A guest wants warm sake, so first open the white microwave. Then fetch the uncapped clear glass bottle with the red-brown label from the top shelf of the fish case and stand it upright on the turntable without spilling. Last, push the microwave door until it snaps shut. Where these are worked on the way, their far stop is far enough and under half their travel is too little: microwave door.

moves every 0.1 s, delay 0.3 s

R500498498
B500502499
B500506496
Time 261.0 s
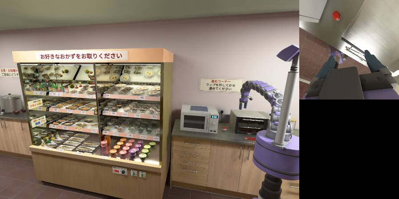C514 R783642705500600499586500551094e779562649

B499513491
B498520487
R496497496 B498527483
B498533479
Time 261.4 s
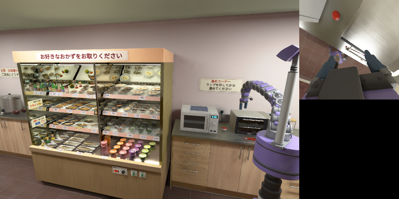C514 R784642704500600499587501550094e778562647

B498538475
B498543472
B498549468
B497554465
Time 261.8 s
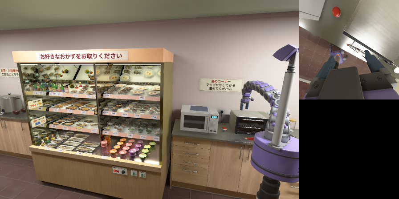C514 R782642694500600499590500544094e772561639

B497558462
B498561460
B498564458
B497567456
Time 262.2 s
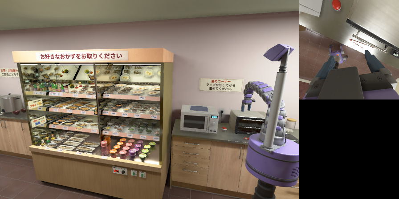C514 R778642678500600499594501533094e763561625

B497570454
B498571453
B498572453
B497573453
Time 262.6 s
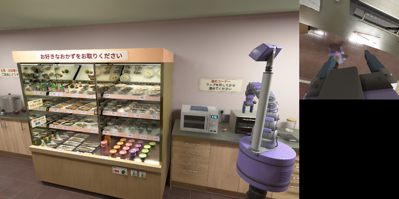C514 R772642662500600499598501522094e749561610

B497573453
B498572453
B498570454
B498567455
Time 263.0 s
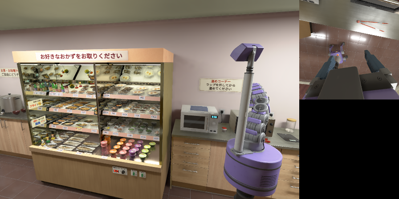C514 R762642644500600499600501508094e733562596

B497565457
B497562460
B498559462
B498555464
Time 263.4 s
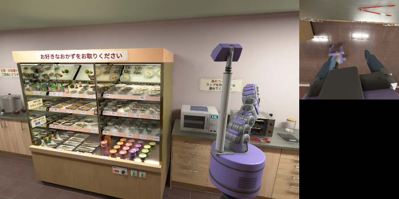C514 R750642629500600499600500494094e716562585

B498550467
B498545471
B498539474
B498533478
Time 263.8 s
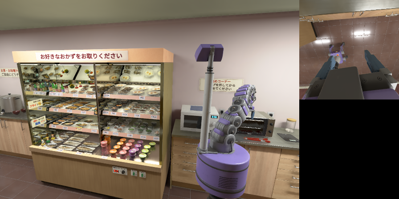C514 R738642617499600499598500482094e701562578

B498527482
B498522486
B499515490
B500508494
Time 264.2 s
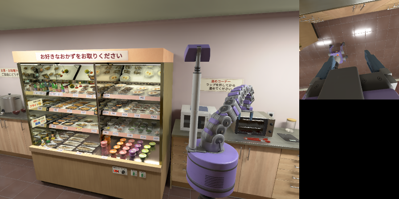C514 R731642611500600499597500476094e691562574

hold
hold
hold
hold
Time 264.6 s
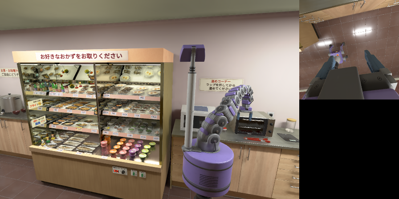C514 R729642610500600499597500474094e688563573

hold
hold
R490503508504500499497
R481509517508500497500
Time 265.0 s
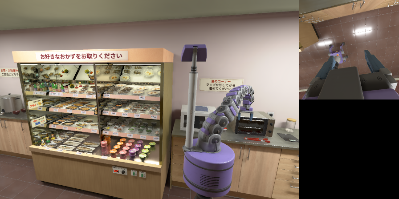C514 R731642609499600499597501474094e688562573

R474514525512500496495
R471516530515501495490
R469518532517501495500
R468519533518501494496
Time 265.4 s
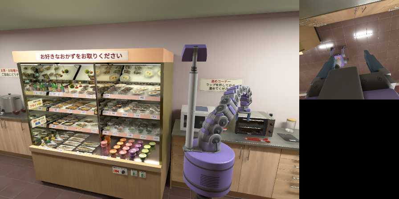C514 R724647616502599510597500474086e680560576

R469519534519501494500e474504508
R469519532518501495495e482508507
R476514524514501495500e491507504
R482510517510501496500e497506502
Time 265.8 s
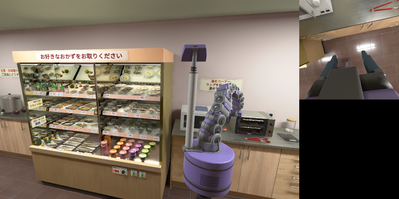C514 R711656631510593535596500473077e667559580

R486506513508501497500e501506500
R487506512507501498500e506507497
R489505512507501498495e511509493
R491504509506501497500e514511489
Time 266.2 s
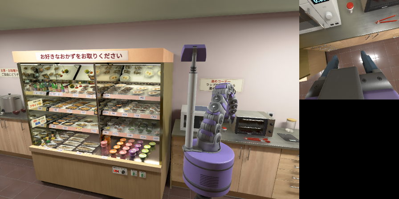C514 R702662641517584552596499471072e665562581

R491504506505500498500e514513487
R492503506504500499500
R494503506504501498500
R493503505504500498500
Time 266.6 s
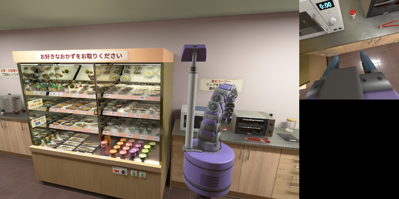C514 R699664645519579558596499470067e671566575

R491504505504500499500
R492504506504501498500
R492504506504501498500
R492504505504501499495
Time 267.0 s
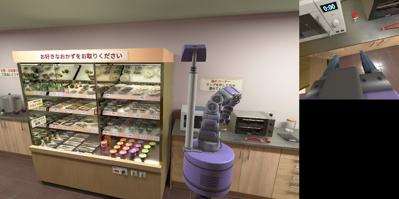C514 R695666648520575563595499470067e676575568

R489505508505500499500e498523495
R488507510506500497500e497521501
R487508511506501497500e495518507
R486506512507500498500
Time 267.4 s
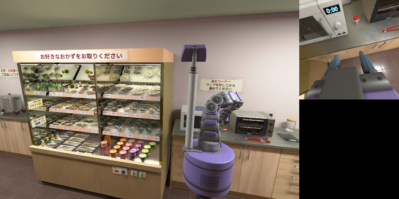C514 R692669652522570568595499470062e676585563

R486505513508500497495
R483508517510501496500
R477511522513500496500
R472513526514500496495
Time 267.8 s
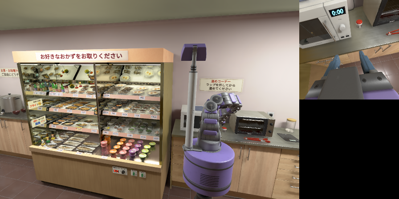C514 R687672657525562574595499469057e674593566

R468514529516501495500e478533538
R468514528516500495500e475530547
R473510523514500496500e476523542
R481506515509500497500e480514531
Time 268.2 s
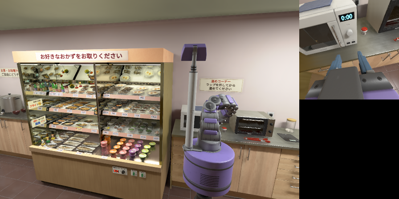C514 R675679670530542586594500467052e668605577

R491503505504500498500e489508517
R498498501502500499497
R500498499501500500497
R500498499500500500497
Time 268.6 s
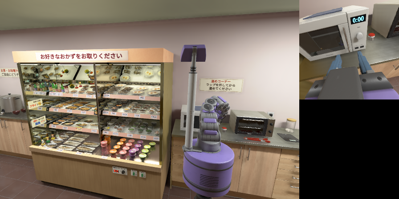C514 R669683676531531590594500467052e661612590

hold
hold
hold
hold
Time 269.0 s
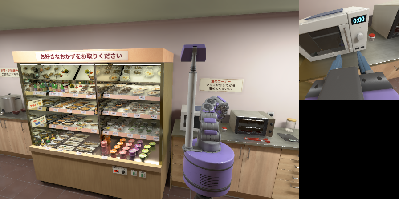C514 R669682676531531590594500467049e660612590

hold
R500497498
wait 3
R503500509
R506503521500500500497
R507505532
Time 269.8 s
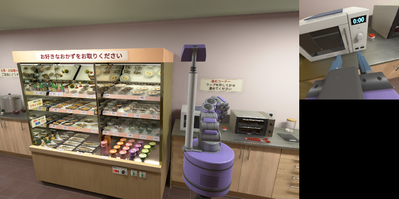C514 R669682675531531590594500467049e661612590

R509507539500500499495
R510507542
R509506542500500500500
R507504535
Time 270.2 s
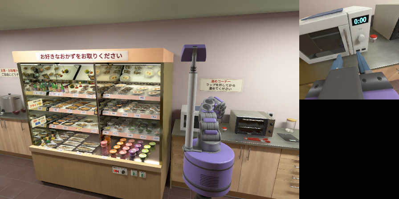C514 R673685688531531590595500468043e653614601

R506501527500500500500
R506500522
R506500519500500501497
R505499517
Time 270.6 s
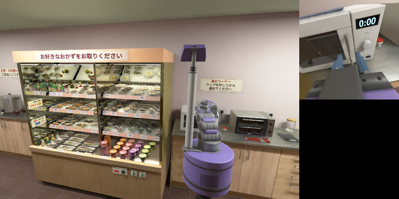C514 R677687703530531590595500468043e646620614

R505500514
R503499508
hold
hold
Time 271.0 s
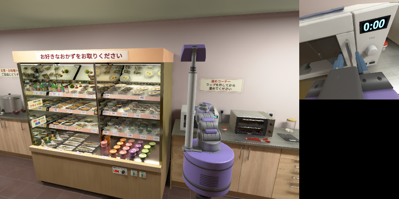C514 R680688713530531590595500468040e644624619

R500499499500500500460
R500499499
hold
hold
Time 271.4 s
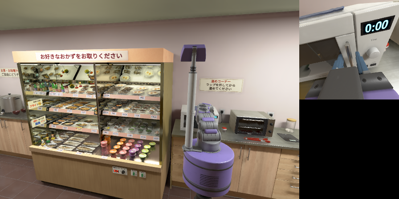C514 R680687714530531590595500468040e644624620

hold
hold
hold
hold
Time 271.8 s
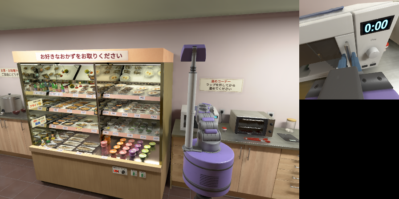C514 R681688713531531590595500468011e644624620

hold
hold
R495498495500500499500
R493498490500501499500
R490498485500501499500
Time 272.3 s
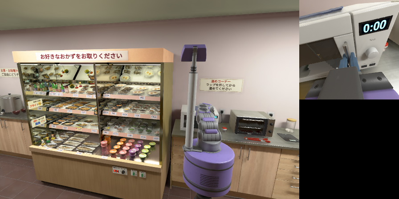C514 R681688713531531590595500468011e644624620

R488498480499502500500
R484498472499503500500
R478498463499504499500
R474499460499504499500
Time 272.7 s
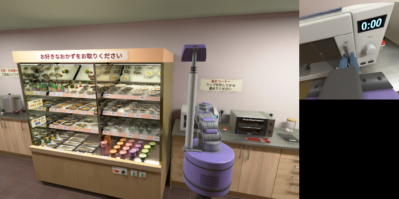C514 R678688707534530589593501464011e642621616

R472499462499504500500
R469499464499505500500
R467500465499505500500e492495491
R464500467499505500500e486498495
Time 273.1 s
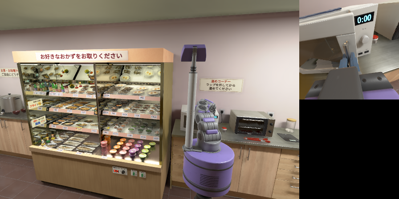C514 R668687690541530586590501457011e642617606

R464500470499504500500
R460500473499504500500e472498503
R459500475499504500500e465498506
R457500478e466500504
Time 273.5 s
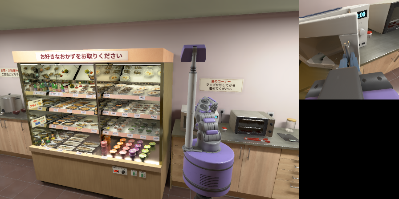C514 R650687674550530581585501448011e636616601

R456500481
R454501483499496500500
R453501486499494500500
R452501490498494500500
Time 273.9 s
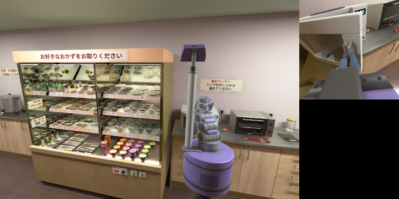C514 R633687665553530579583500444011e622616602

R449501492498493500500e459497503
R449500496499493500500e456495503
R449500499499493500500
R449500502499493500500
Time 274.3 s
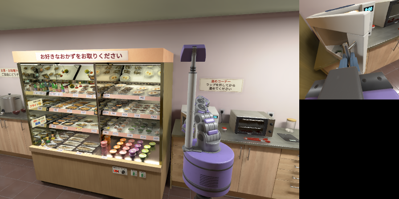C514 R612687660547530583587500451011e607616602

R448500505499493500500e448493500
R448500508499493500500
R449500511499493500500
R452500513499494500500
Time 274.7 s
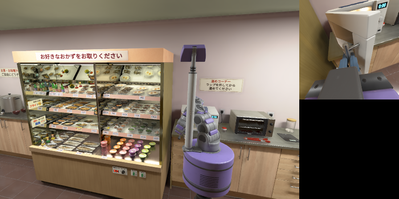C514 R591687660539530587591500459011e587615602

R455499515500494500500
R464499512500494500500
R475498508
R488498502
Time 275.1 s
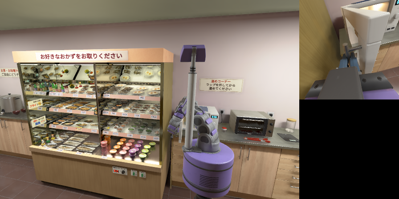C514 R570688667532531589594500466011e568614600

R496498498500498500500
hold
hold
R499498497500500500514
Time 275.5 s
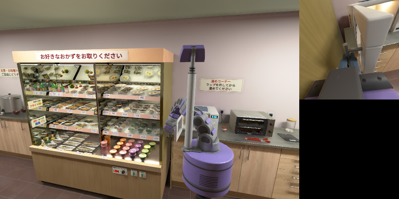C514 R563688670529531591595500469011e562613600

hold
hold
hold
R502499497
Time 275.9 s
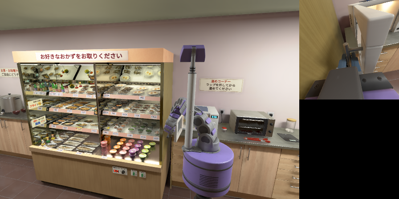C514 R562687669529531591595500469025e562613599

R499496488
R495494478
R492491469
R490487463
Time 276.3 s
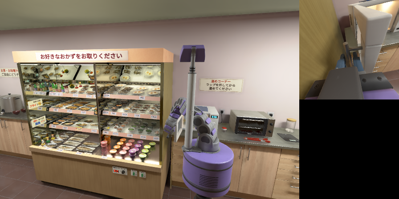C514 R562687668529531591595500470025e562613599

R490480463
R492471468501500499503
R496460478
R498451487501501500503
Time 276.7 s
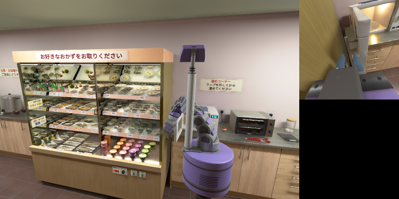C514 R558682653529531591595500470025e562608593

R500446492502501500500
R501445493e497450485
R501444494502500500500e488445480
R501445494502500500505e496451479
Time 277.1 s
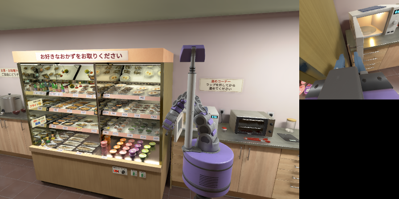C514 R556663646529530591595500470031e566593588

R501446492e508458480
R501445492502500499500e513463481
R501446490
R500447488502500499504
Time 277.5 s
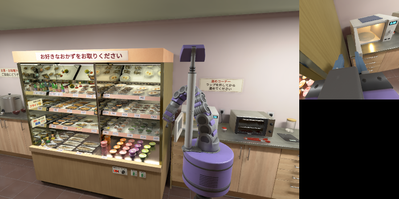C514 R556637643529528592595500470036e566571580

R500447486
R499448485502500500500
R499448483503499500500
R498449481503498499500e505468468
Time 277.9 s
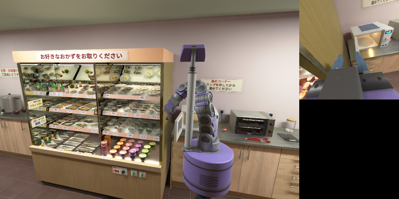C514 R556617639528526592596500471040e574556570

R498450479503499499500e503468466
R498449478504499499500
R498451477503498499500
R498451477503498500500e510476471
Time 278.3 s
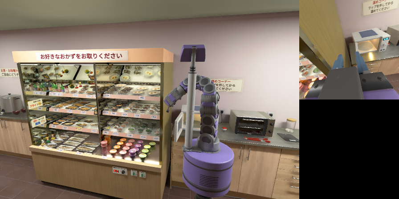C514 R555596631527523594596500473040e578542556

R497451475503499500500e505475466
R496451474504499499500e507479469
R497453475503498499500e511483476
R498456478503498499500e508483474
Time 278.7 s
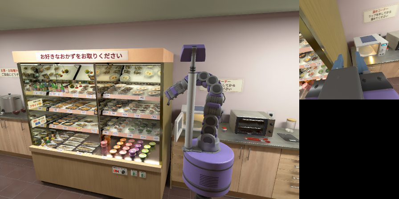C514 R553572620524518595597500475040e584531543

R498463482e502485472
R498474486502499500500e500490479
R500487493
hold
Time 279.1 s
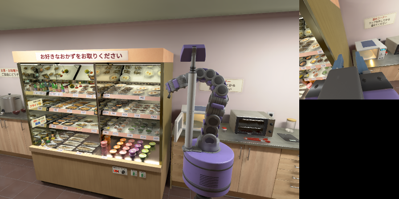C514 R552557612522515596597500478040e587524531

hold
hold
R501498498
hold
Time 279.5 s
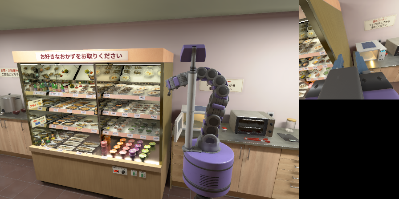C514 R552554611522514597598500478040e588523529

B500501500
B500504500
R501499499 B500510500
B499516500
B499521500
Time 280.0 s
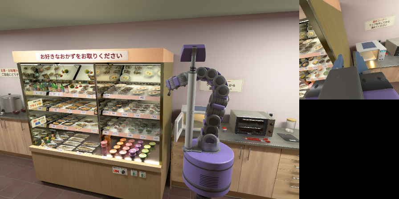C514 R552553611522514597598500478040e587523529

B499526501
B499531501
B499535501
B499539500
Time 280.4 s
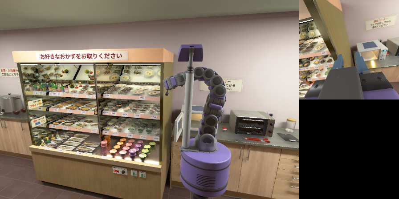C514 R542553613521514597598500478040e578523531

B498544500
B498548501
B498552501
B498556501
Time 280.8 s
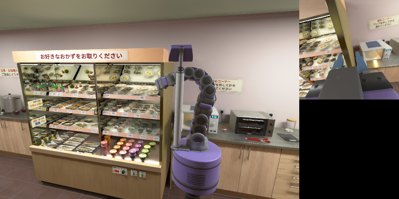C514 R527553616521514597598500478040e561523535

B497559501
B497562501
B498565501
B498568502
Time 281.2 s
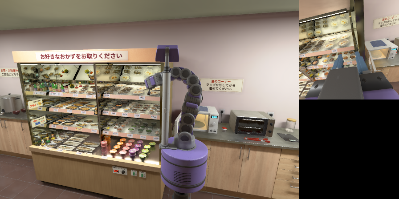C514 R503553621521514597598500479040e538523540

B497570502
B497571501
B497572501
B497573501
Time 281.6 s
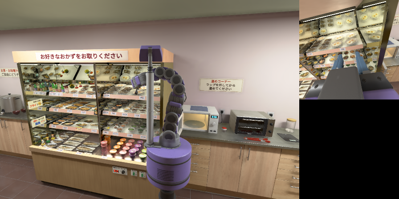C514 R469553628520514597598500479040e509523546

B497574501
B497574501
B497574501
B498574502
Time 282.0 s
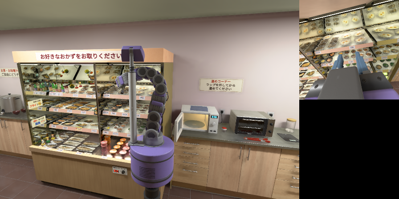C514 R442553633520514597598500480040e478523552

B498573502
B497572501
B497570501
B497567501
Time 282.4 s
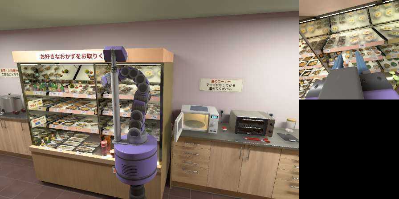C514 R409554640520514597598500480040e446523559

B497565501
B498562501
B498560501
B498557501
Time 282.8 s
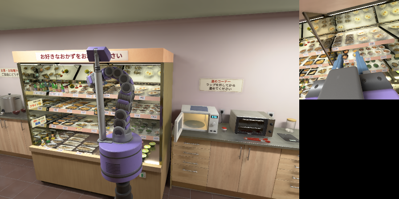C514 R379554646520514597598500480040e417523565

B498553501
B498549501
B498545501
B498541501
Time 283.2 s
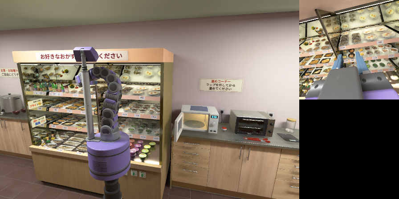C514 R354554650519514597598500481040e393523570

B499536501
B499531500
B499526500
B499521500
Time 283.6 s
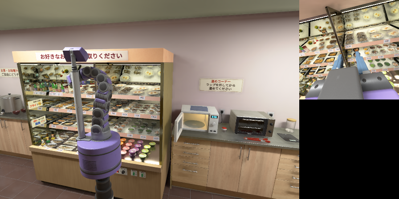C514 R334554654519514597598500481040e375522573

B500516500
B500511500
B500506501
B500503500
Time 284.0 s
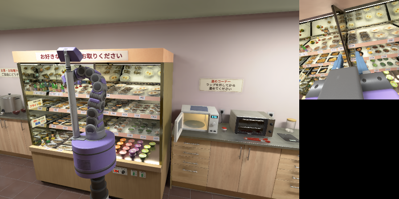C514 R326554656519514597598500481040e366522575

B500504500
B500510500
B500516500
B501523500
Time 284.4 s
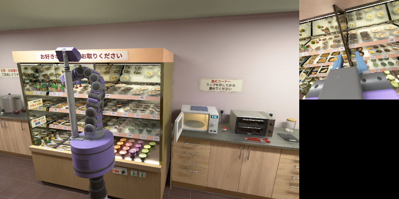C514 R326553656519514597598500481040e364522575

B501528500
B501533499
B501537499
B501541499
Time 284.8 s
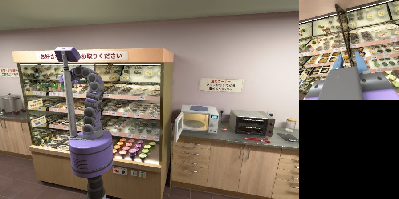C514 R317553658519514597598500481040e353523578

B501545500
B501549500
B502554499
B502558499
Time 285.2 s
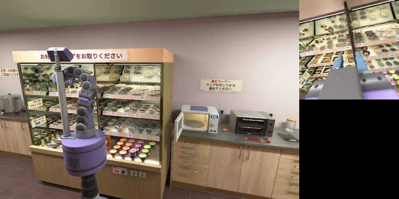C514 R297553664519514597598500481040e336523582

B502561499
B502564499
B502567500
B502569500
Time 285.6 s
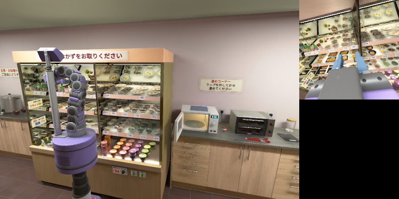C514 R276553670519514597598500480040e312523589

B502571499
B502572499
B502573499
B502574499
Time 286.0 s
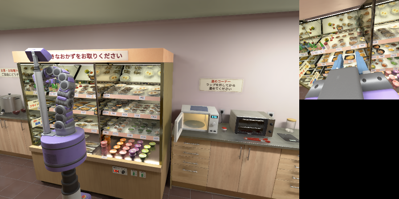C514 R247553678519514597598500480040e283523597

B502574499
B502573499
B502573499
B502572499
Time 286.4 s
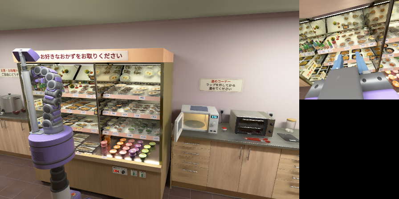C514 R212553687520514597598500480040e252523605

B502570499
B502568500
B502567500
B502564499
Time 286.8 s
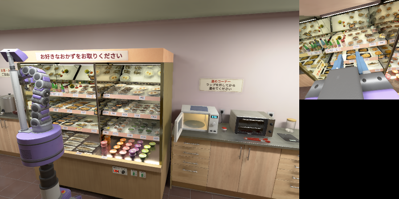C514 R181554696520514597598500480040e222523614

B502561499
B502557499
B502554499
B501550500
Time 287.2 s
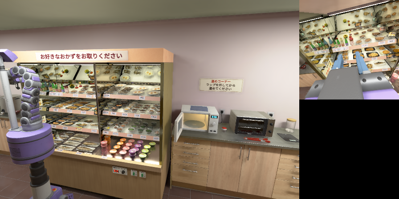C514 R155554703520514597598500479040e195523621

B501545500
B501541499
B501536499
B501531500
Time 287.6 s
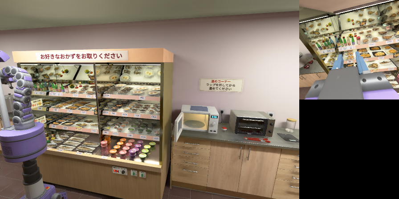C514 R137554709520514597598500479040e175522627

B501526500
B501521500
B500515500
B500510500
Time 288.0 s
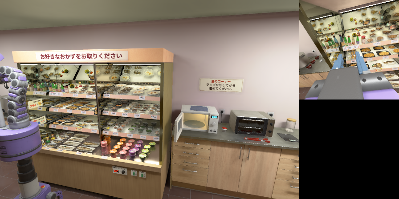C514 R122554713521514597598500479040e162522631

hold
hold
hold
hold
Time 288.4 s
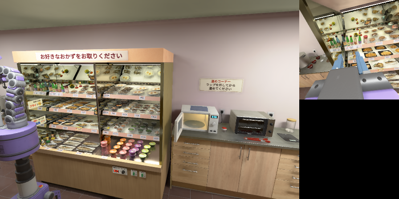C514 R119554714521514597598500479040e157522632

hold
hold
R503502509
R509505521501500500500
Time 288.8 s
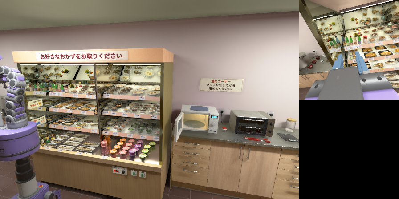C514 R120553714521514597598500479040e157522632

R515508533501500500500
R518511541501500500500
R520512545502500500500
R520512547
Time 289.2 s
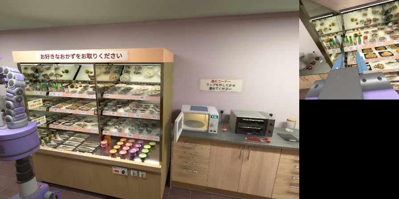C514 R123556722521513597598500479040e157524636

R520512546501499500500
R521512546502499500500
R520511546
R520512546501499499500
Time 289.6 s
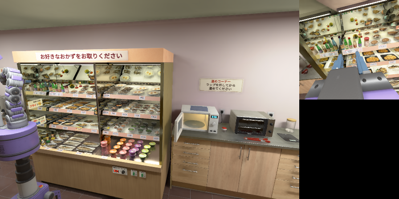C514 R132563746521511597598500478040e156527647

R520512545502500499500
R520512545
R520512545502499500500
R521511545502499500500
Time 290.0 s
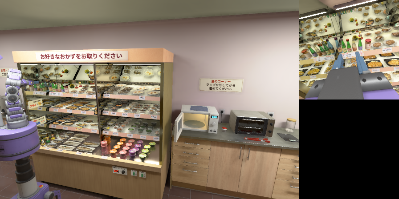C514 R140569766522509597598500478040e155532661

R520512545
R520510545502500500500
R520511545
R519512545502499499500
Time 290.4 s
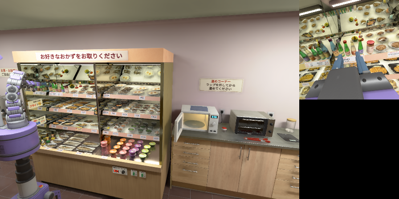C514 R148575785522508597598500478040e157539677

R519510545503499499500
R518511542
R515506532502500500500
R510504521
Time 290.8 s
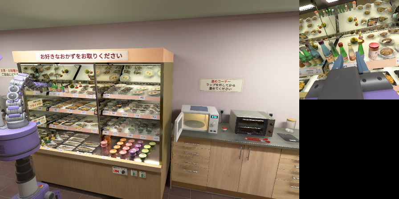C514 R156581805522505597598500478040e159548694

R505499509
R501499501
R500498498
hold
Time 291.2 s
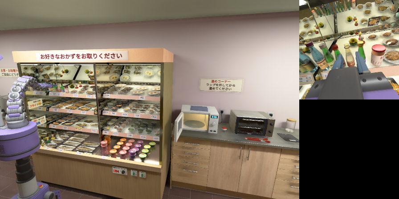C514 R161584816522504597598500478040e160554703

R501499500
R501500509503500499500
R501500518506500499500
R501501526507500499500
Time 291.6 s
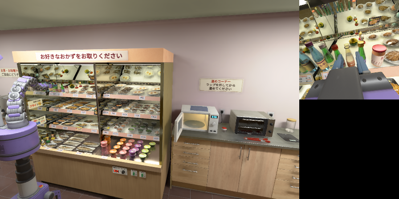C514 R161584817522503598598500478040e160554703

R502499527507500499500
R502500522506499499500
R503496517504499499500
R504497514
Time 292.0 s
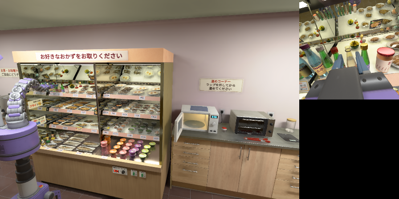C514 R161585827522495597598500478040e157563712

R505494514
R505495513
R504497512
R502497506
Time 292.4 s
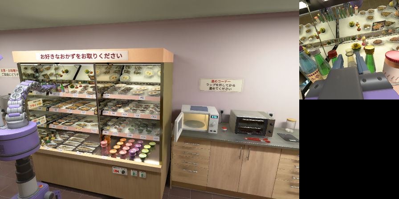C514 R162584836521492597598500479040e157568718

R502498500
hold
R502497498501500500460
hold
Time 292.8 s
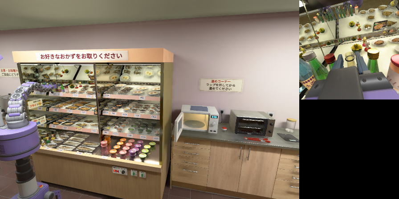C514 R163584839521492597598500479040e157571721

hold
hold
hold
hold
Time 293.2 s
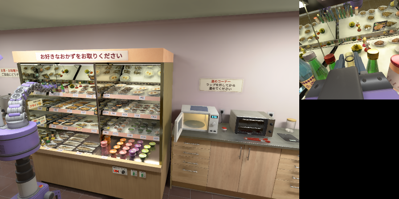C514 R163584839521491597598500479026e157571721

hold
hold
hold
hold
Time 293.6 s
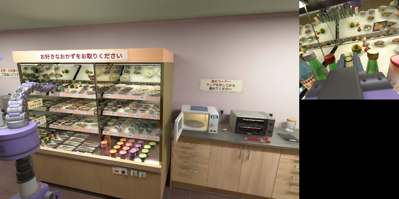C514 R163584839521491597598500479025e157571721

R502497497
hold
R502497498
hold
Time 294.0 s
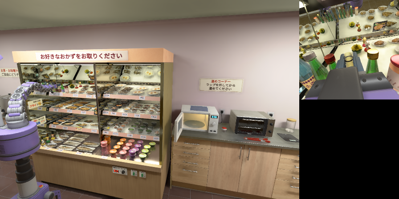C514 R163584839521491597598500479025e157571721

hold
R501489496
R500480494
R499479486499500501500
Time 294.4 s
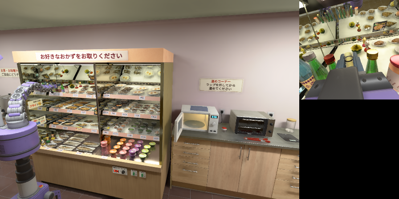C514 R164584839521491597598500479025e157571721

R496483477497500501500
R494490467496500501500
R492492459495501501500
R490497456494501501500e503476470
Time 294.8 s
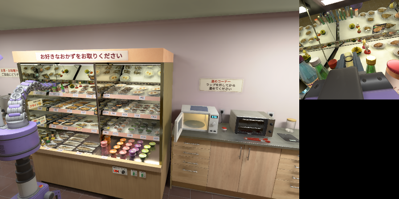C514 R162577834521493598598500479025e158563715

R489496456495500501500
R489494456496500502500
R488493454497500501500
R485490451498500500500
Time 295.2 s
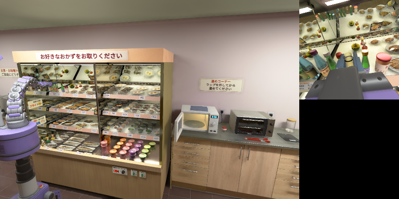C514 R157575814521501598598500479025e159551701

R484488450
R483489451499501501500
R483487451
R484486450e497486466
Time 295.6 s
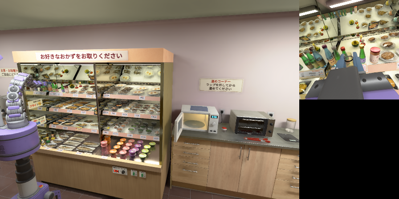C514 R151572795521503598598499479025e159541685

R483487449
R484486450
R483488450
R483486450
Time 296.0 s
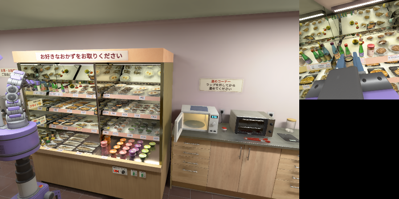C514 R142566771521504598598500479025e157535668

R482487450
R483487450
R483487449
R483487449
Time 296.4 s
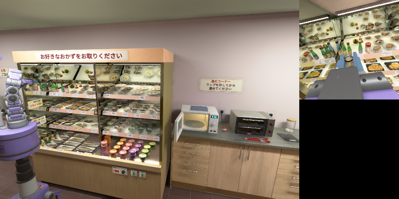C514 R136562752521504598598500479025e156530653

R482487450500500501500
R482488450e500496482
R483489452
R487490462
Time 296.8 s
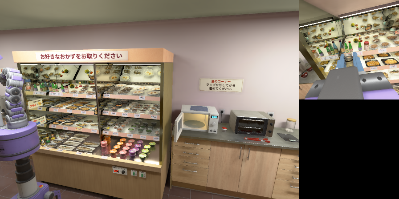C514 R128556731521504598598500479025e157526640

R491492473e491496484
R495496485e491497488
hold
hold
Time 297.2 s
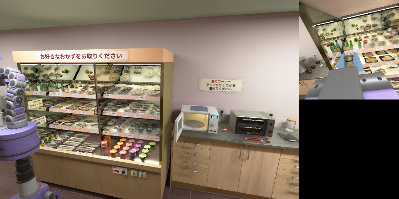C514 R122553715521504598598500479025e157525633

hold
hold
hold
B500497500
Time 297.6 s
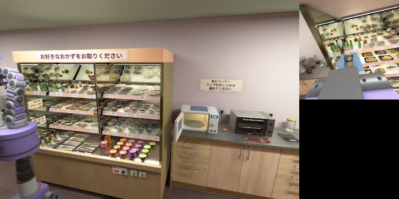C514 R121553714522504598598500478025e155525632

B500490500
B501481500
B501470499
B501460499
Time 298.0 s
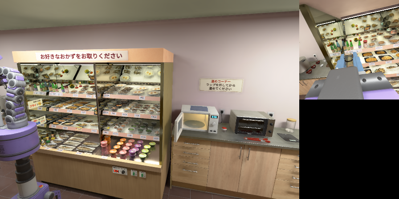C514 R121553714521504598598500479025e157524631

B501452499
B501446499
B501441499
B501437499
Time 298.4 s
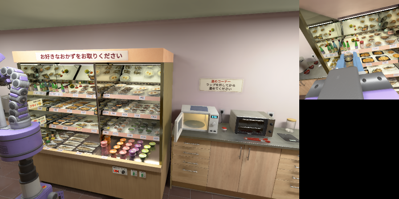C514 R139553710522504598598500478025e176524627

B501435499
B502433499
B502433499
B501435499
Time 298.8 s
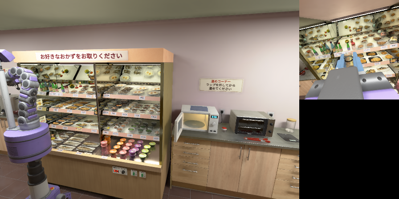C514 R167553704522504597598500478025e202524621

B501439499
B501443499
B501450499
B501458499
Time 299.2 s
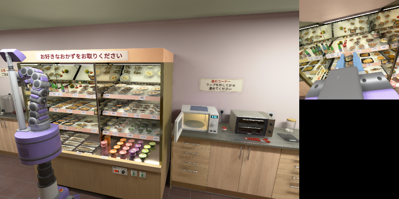C514 R195553697522504597597500478025e228524615

B501466499
B501476500
B500486500
B500494500
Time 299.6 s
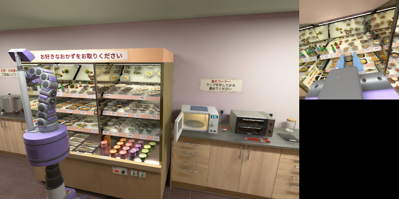C514 R215552693522504597597500477025e246525611

B500497500
B500495500
B500491500
B500486500
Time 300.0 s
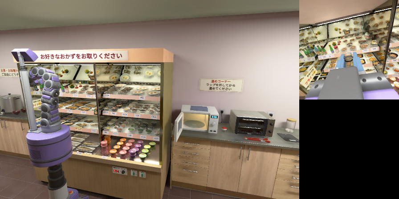C514 R216553693522504597597500478025e248525610

B500482500
B500479500
B499476500
B499473499
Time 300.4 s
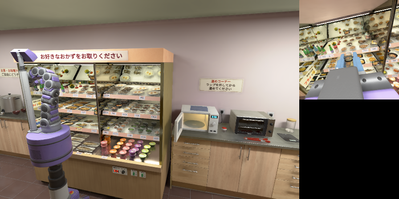C514 R221553691523504597597500477025e256524608

B500471499
B500467500
B499464500
B499460500
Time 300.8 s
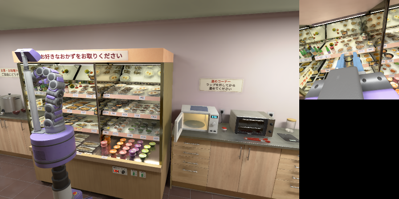C514 R233553688523504597597500477025e268524605

B500457500
B500454500
B499451499
B499448499
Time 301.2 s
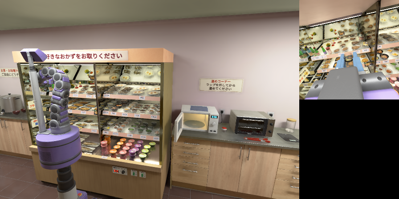C514 R252553683523504597597500477025e284524600

B499446499
B499444500
B499442500
B499439499
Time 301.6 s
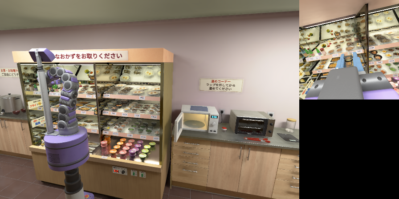C514 R272553677523504597597500477025e306524594

B499437499
B499435500
B499433500
B499431499
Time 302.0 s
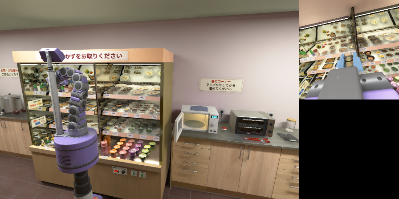C514 R297553670523504597597500477025e331524587

B499430499
B499429499
B499427500
B499426500
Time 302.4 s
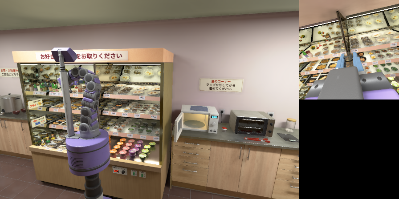C514 R330553661523504597597500477025e360524579

B499425499
B499425499
B499425499
B499424499
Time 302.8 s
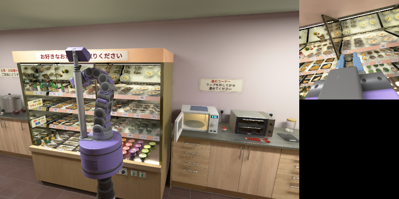C514 R357553653523504597597500477025e391524570

B499424500
B499424500
B499424499
B499424499
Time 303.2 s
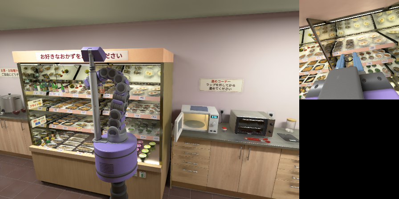C514 R394553643524504597597500476025e422524561

B499425500
B498426500
B498427499
B499428499
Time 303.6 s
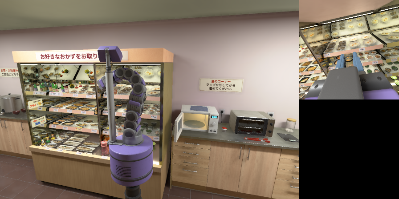C514 R422553635524504597597500476025e454524552

B499429499
B499430499
B499431500
B499433500
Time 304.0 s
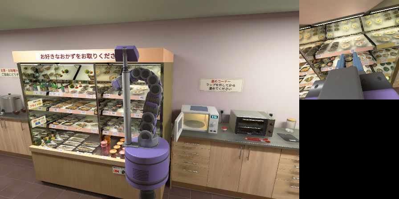C514 R452553626524504597597500476025e484524543

R501498499 B499435499
B499437499
B499439500
B499442500
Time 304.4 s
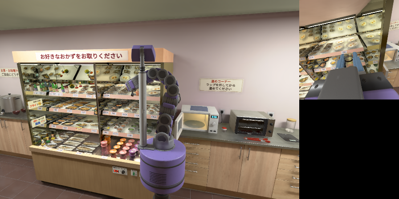C514 R484553617524504597597500476025e513524534

B499444499
B500446499
B500449500
B499451500
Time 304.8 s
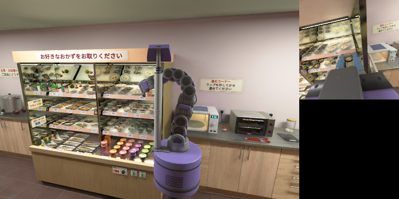C514 R505553610524504597597500476025e537524527

B499454499
B499458499
B499461500
B500464500
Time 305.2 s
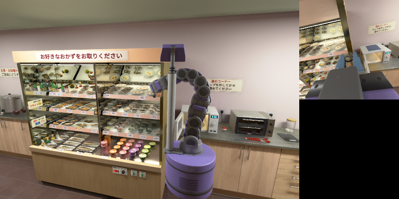C514 R526553604524504597597500476025e558525521

B500467500
B500470500
B499473500
B499477500
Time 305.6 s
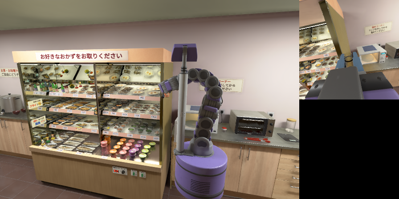C514 R542553600524504597597500476025e573524516

B500480500
B500484500
B500488500
B500491499
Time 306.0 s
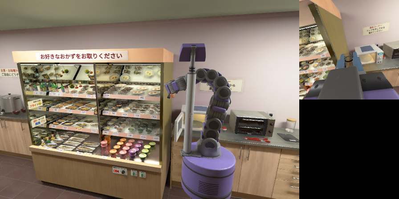C514 R553552596524504597597500476025e583524513

B500495499
B501498500
B508497500
B520493500
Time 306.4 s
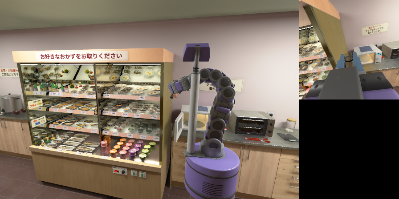C514 R557552595525504597597500475025e587524512

B534489500
B545486500
B553483499
B557482499
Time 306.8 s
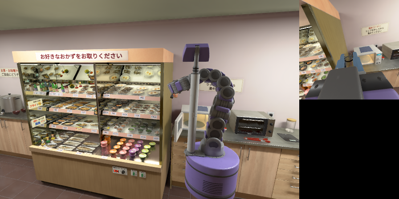C514 R561553604525504597597500475025e592524519

B557482500
B553484500
B546486499
B537489499
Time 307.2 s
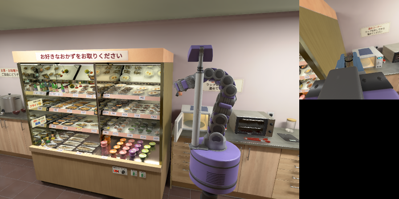C514 R576552623525504597597500475025e607524540

B525493500
B511497500
hold
hold
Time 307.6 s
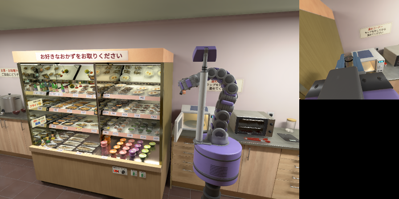C514 R586553639525504597597500475025e615525555

hold
hold
hold
hold
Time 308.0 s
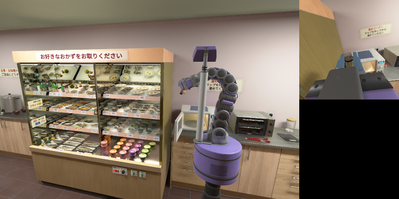C514 R584553639525504597597500475025e616524555

R510501506
R518506516500499500500
R526510526500498500500
R532512532500498500500
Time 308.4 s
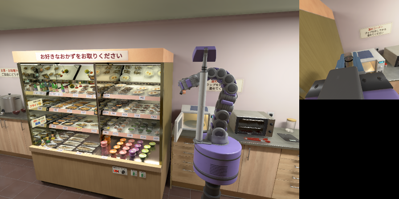C514 R587554641525504597597500475025e617525555

R536513535500498500500
R536514536500497500500
R535515536500497500500
R535515536499497499500
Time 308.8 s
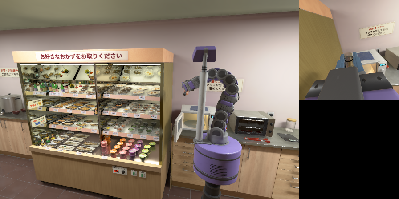C514 R598559653523503597597500477025e623527559

R536515536499497499500
R537515535500497500500
R537517534
R536521534499498500500
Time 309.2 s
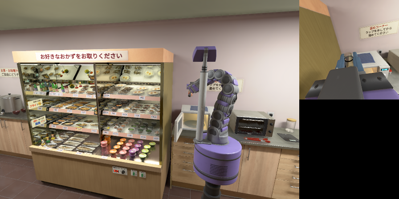C514 R615567671518503598598500482025e627530566

R534524533500498500500
R533526531500498500500
R530531529500498500500
R528534526e530528536
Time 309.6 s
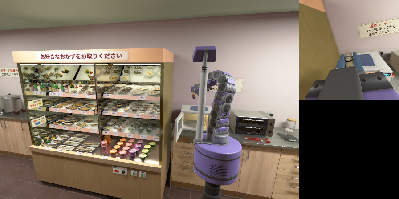C514 R628576685516504599599500484025e636535580

R525540523500499500500
R522543520500498500500
R518546516
R515548513
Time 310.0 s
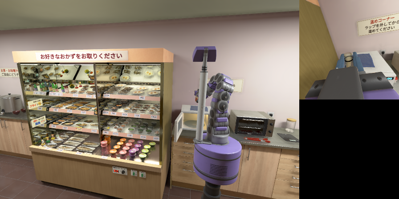C514 R640591697513504599599500487025e649547596

R511550510
R509551507500499500500
R507552504
R505550503
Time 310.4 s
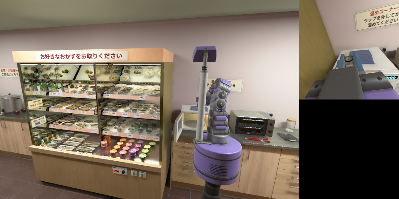C514 R646612704512503599599500488025e655563610

R503552501
R503552500
R503551501
R502552501
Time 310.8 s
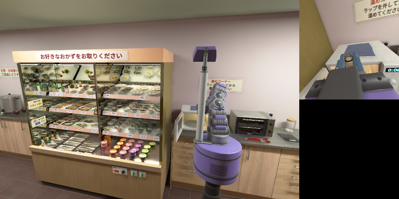C514 R648636706511504599599500489025e657581622

R502552501
R503550501
R503550500
R502548500
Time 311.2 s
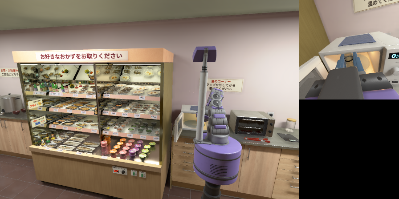C514 R649659708511504599599500489025e657602631

R502538500
R502525500
R501512499
hold
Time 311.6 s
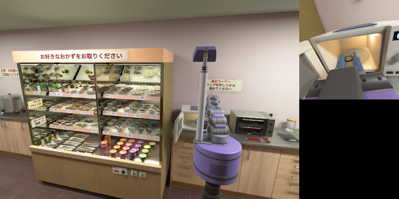C514 R650680709511503599599500489025e655622637

hold
hold
Re503501499
hold
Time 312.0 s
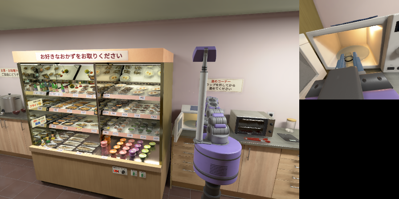C514 R650683709511504599599500489025e654625637

R502497504
R503497514
R505498526
R506499536
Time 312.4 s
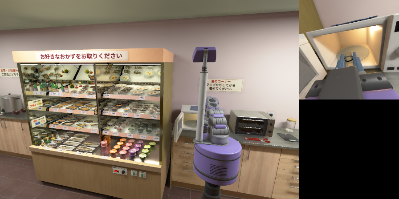C514 R650683710511504599599500489025e655625637

R507499542
R507498544
R507497543
R506497542
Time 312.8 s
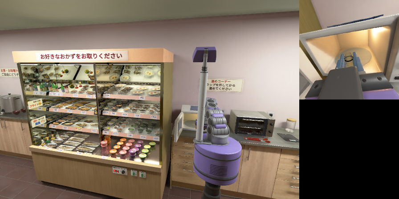C514 R653684728511503599599500489025e651627643

R506498539
R504497537
R504497534
R504499533
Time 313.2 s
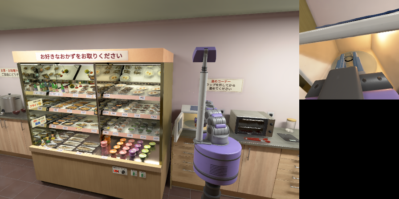C514 R656684745511504599599500489025e645631650

R504498533
R503499532
R503499526500500500500
R501503515
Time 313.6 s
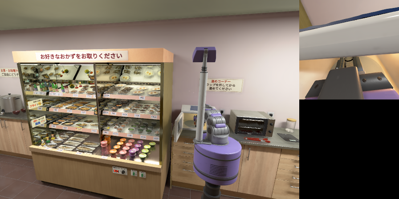C514 R658684763511504599599500489025e642640656

R500505506e503517502
R500505500e503514501
R501506499
R501507498
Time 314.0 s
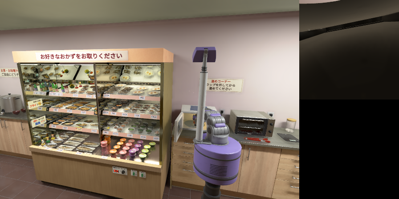C514 R659685769512504599599500488025e642648658

R501504498
R501501498
hold
R501499499
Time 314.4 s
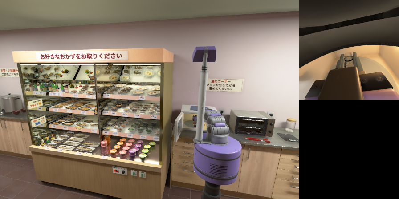C514 R659689769511504599599500489025e642652658

hold
R501500499
R501502499
R501503499
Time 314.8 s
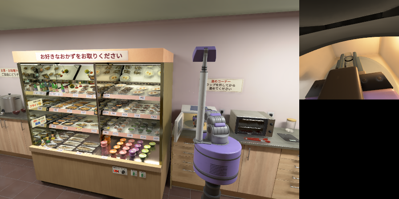C514 R659689769511504599599500489025e642652658

hold
hold
R501501499499500500526
R501499497
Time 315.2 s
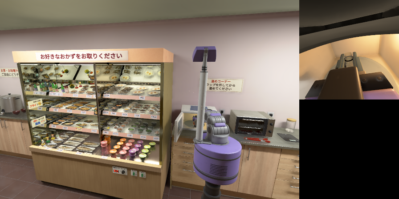C514 R659689769511503599599500489025e642654657

R500496489
R498495479
R498496472
R499497469
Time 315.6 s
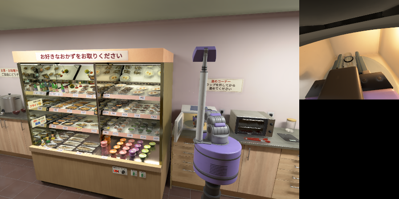C514 R658689766511504599599500489051e642651657

R498497465
R497497461
R496496457
R496497453
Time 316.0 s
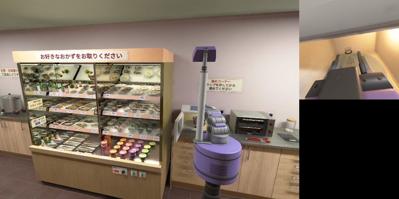C514 R657689754511504599599500489051e643640654

R496496452
R497497455
R498497465
R499498475
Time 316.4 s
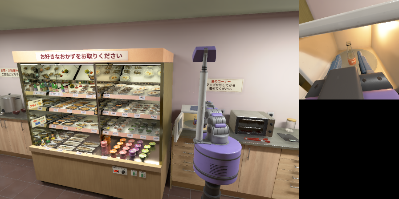C514 R654688732511505599599500489051e647631648

R500498487
hold
hold
hold
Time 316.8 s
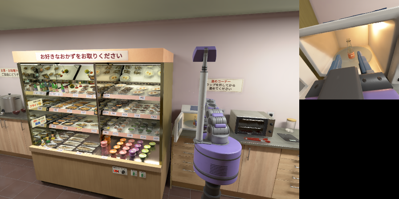C514 R654687723511504599599500489051e650629644

hold
R500499498
hold
R500499499
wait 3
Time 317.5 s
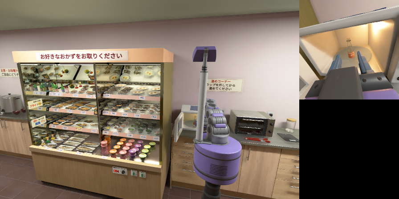C514 R653688723511504599599500489051e649629644

R494492493497501501496
R487485487493502502487
R479476481489504503500
R474472476485505503491
R471468474484505504500
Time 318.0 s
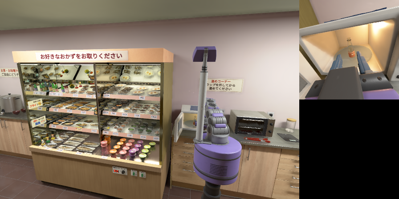C514 R650685721512509599599501487038e648623643

R469468472483505504492
R469467472482505504500e470436478
R467467471482505505491
R467467470482506505500
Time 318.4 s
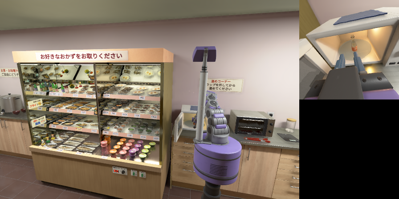C514 R636672708519536591598502479022e639597635

R467468470482506504494
R464469472484505504500e460451475
R460470474485505505495e470460478
R455477476487505504500e474473484
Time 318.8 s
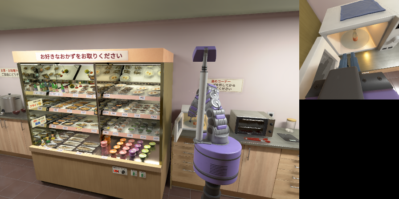C514 R624661697523557579596501471004e624571624

R451483480490504503500
R448492484492503502500
R446497489495503502500
R447501491497503501500
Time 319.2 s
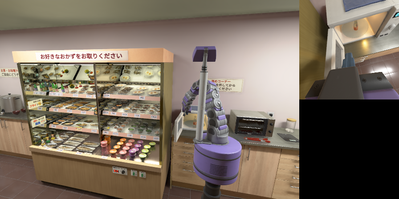C514 R602651687524573564593500464000e611558617

R448502494499502501500
R452507495499502501500
R460513496
R476524495
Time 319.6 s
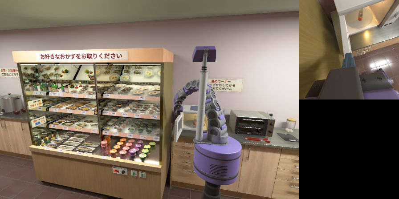C514 R581652684525576560592500461000e594561616

R492529497
R502529498
R504523498
R503512498
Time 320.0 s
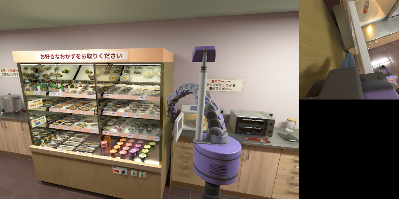C514 R569662683526577559591500460000e581569617

hold
R501499498
hold
R502499498
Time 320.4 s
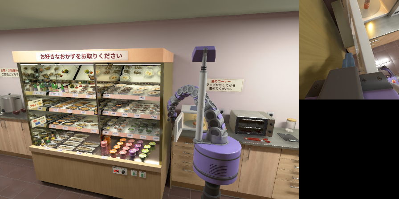C514 R570669683526576559592500460000e579574618

R509498495
R520498490500501500500
R533498486500502500500
R542498484500503500500
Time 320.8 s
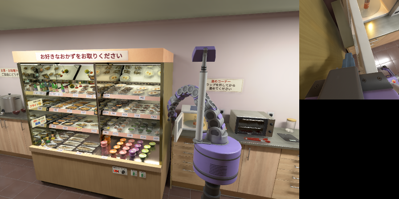C514 R572669682526576559591500460000e581573618

R549499485500505500500
R551499488500506500500
R551499491499506500500e530495503
R551498495500506500500
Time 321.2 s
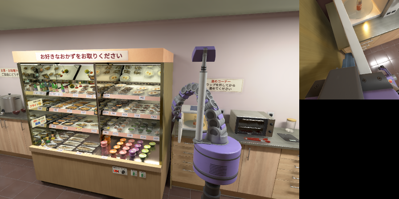C514 R588669677528576558590500456000e592569618

R552499498500506500500
R551498503500505500500
R551498507500505500500
R550498510500505499500
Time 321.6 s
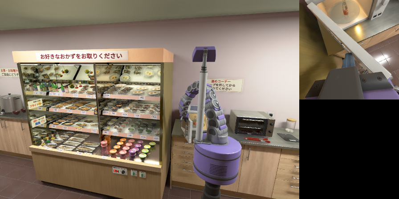C514 R613669674533577555585501448000e607567619

R549498514
R547498518501500499500
R544498522503496498500
R542498525504493498500
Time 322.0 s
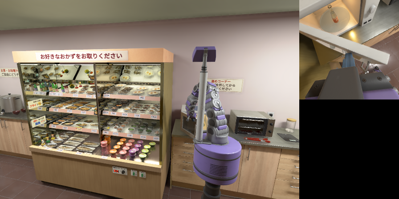C514 R634669680537576553583500444000e623567622

R539497529504491498500
R537497532504490498500
R535497535505489497500
R531497537505489498500
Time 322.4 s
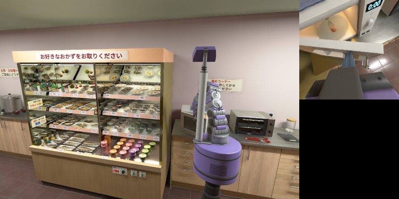C514 R649669690533573560587500451000e637569626

R527497537505490499500
R523496537505491499500
R515497528503493499500
R510496519503496499500
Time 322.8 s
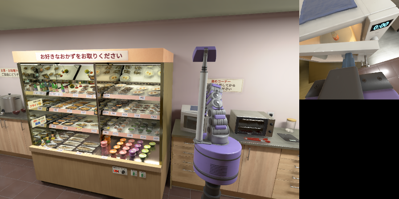C514 R663668707526568569594500465000e651575631

R505498513502497500500
R504498512502497500500
R504497512502497500500
R505497511
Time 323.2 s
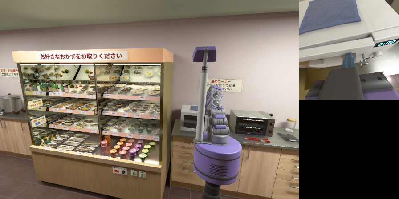C514 R669668717521566572596500472000e657579634

R504497509501499499500
hold
hold
R502495501502500500510
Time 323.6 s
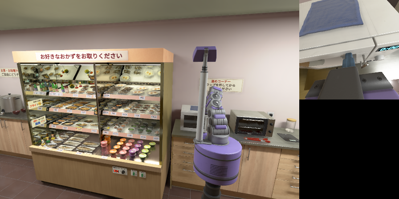C514 R669668719519565573597500475000e658581636

R500493493502500500531
R497490478
R493488465501501500540e508489477
R492487462e508487475
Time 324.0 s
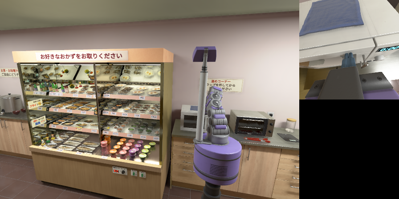C514 R669667718518565574597500476011e659579634

R492489465500500500531
R494493471
R496494480
R498497489
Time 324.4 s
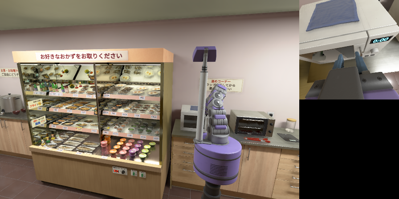C514 R665662702519564574597500475051e663574623

hold
hold
hold
hold
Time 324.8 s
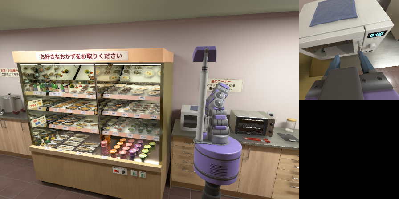C514 R664661699519564574597500475060e664572620

hold
hold
hold
hold
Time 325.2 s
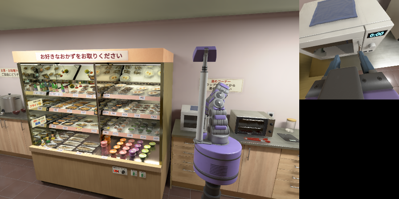C514 R664662699519564574597500475060e664572620

hold
hold
hold
hold
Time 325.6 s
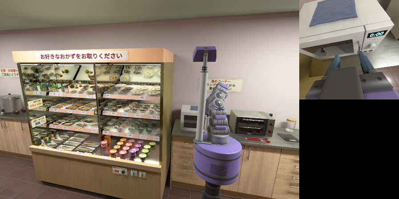C514 R664662699519564574597500475060e664572620

done
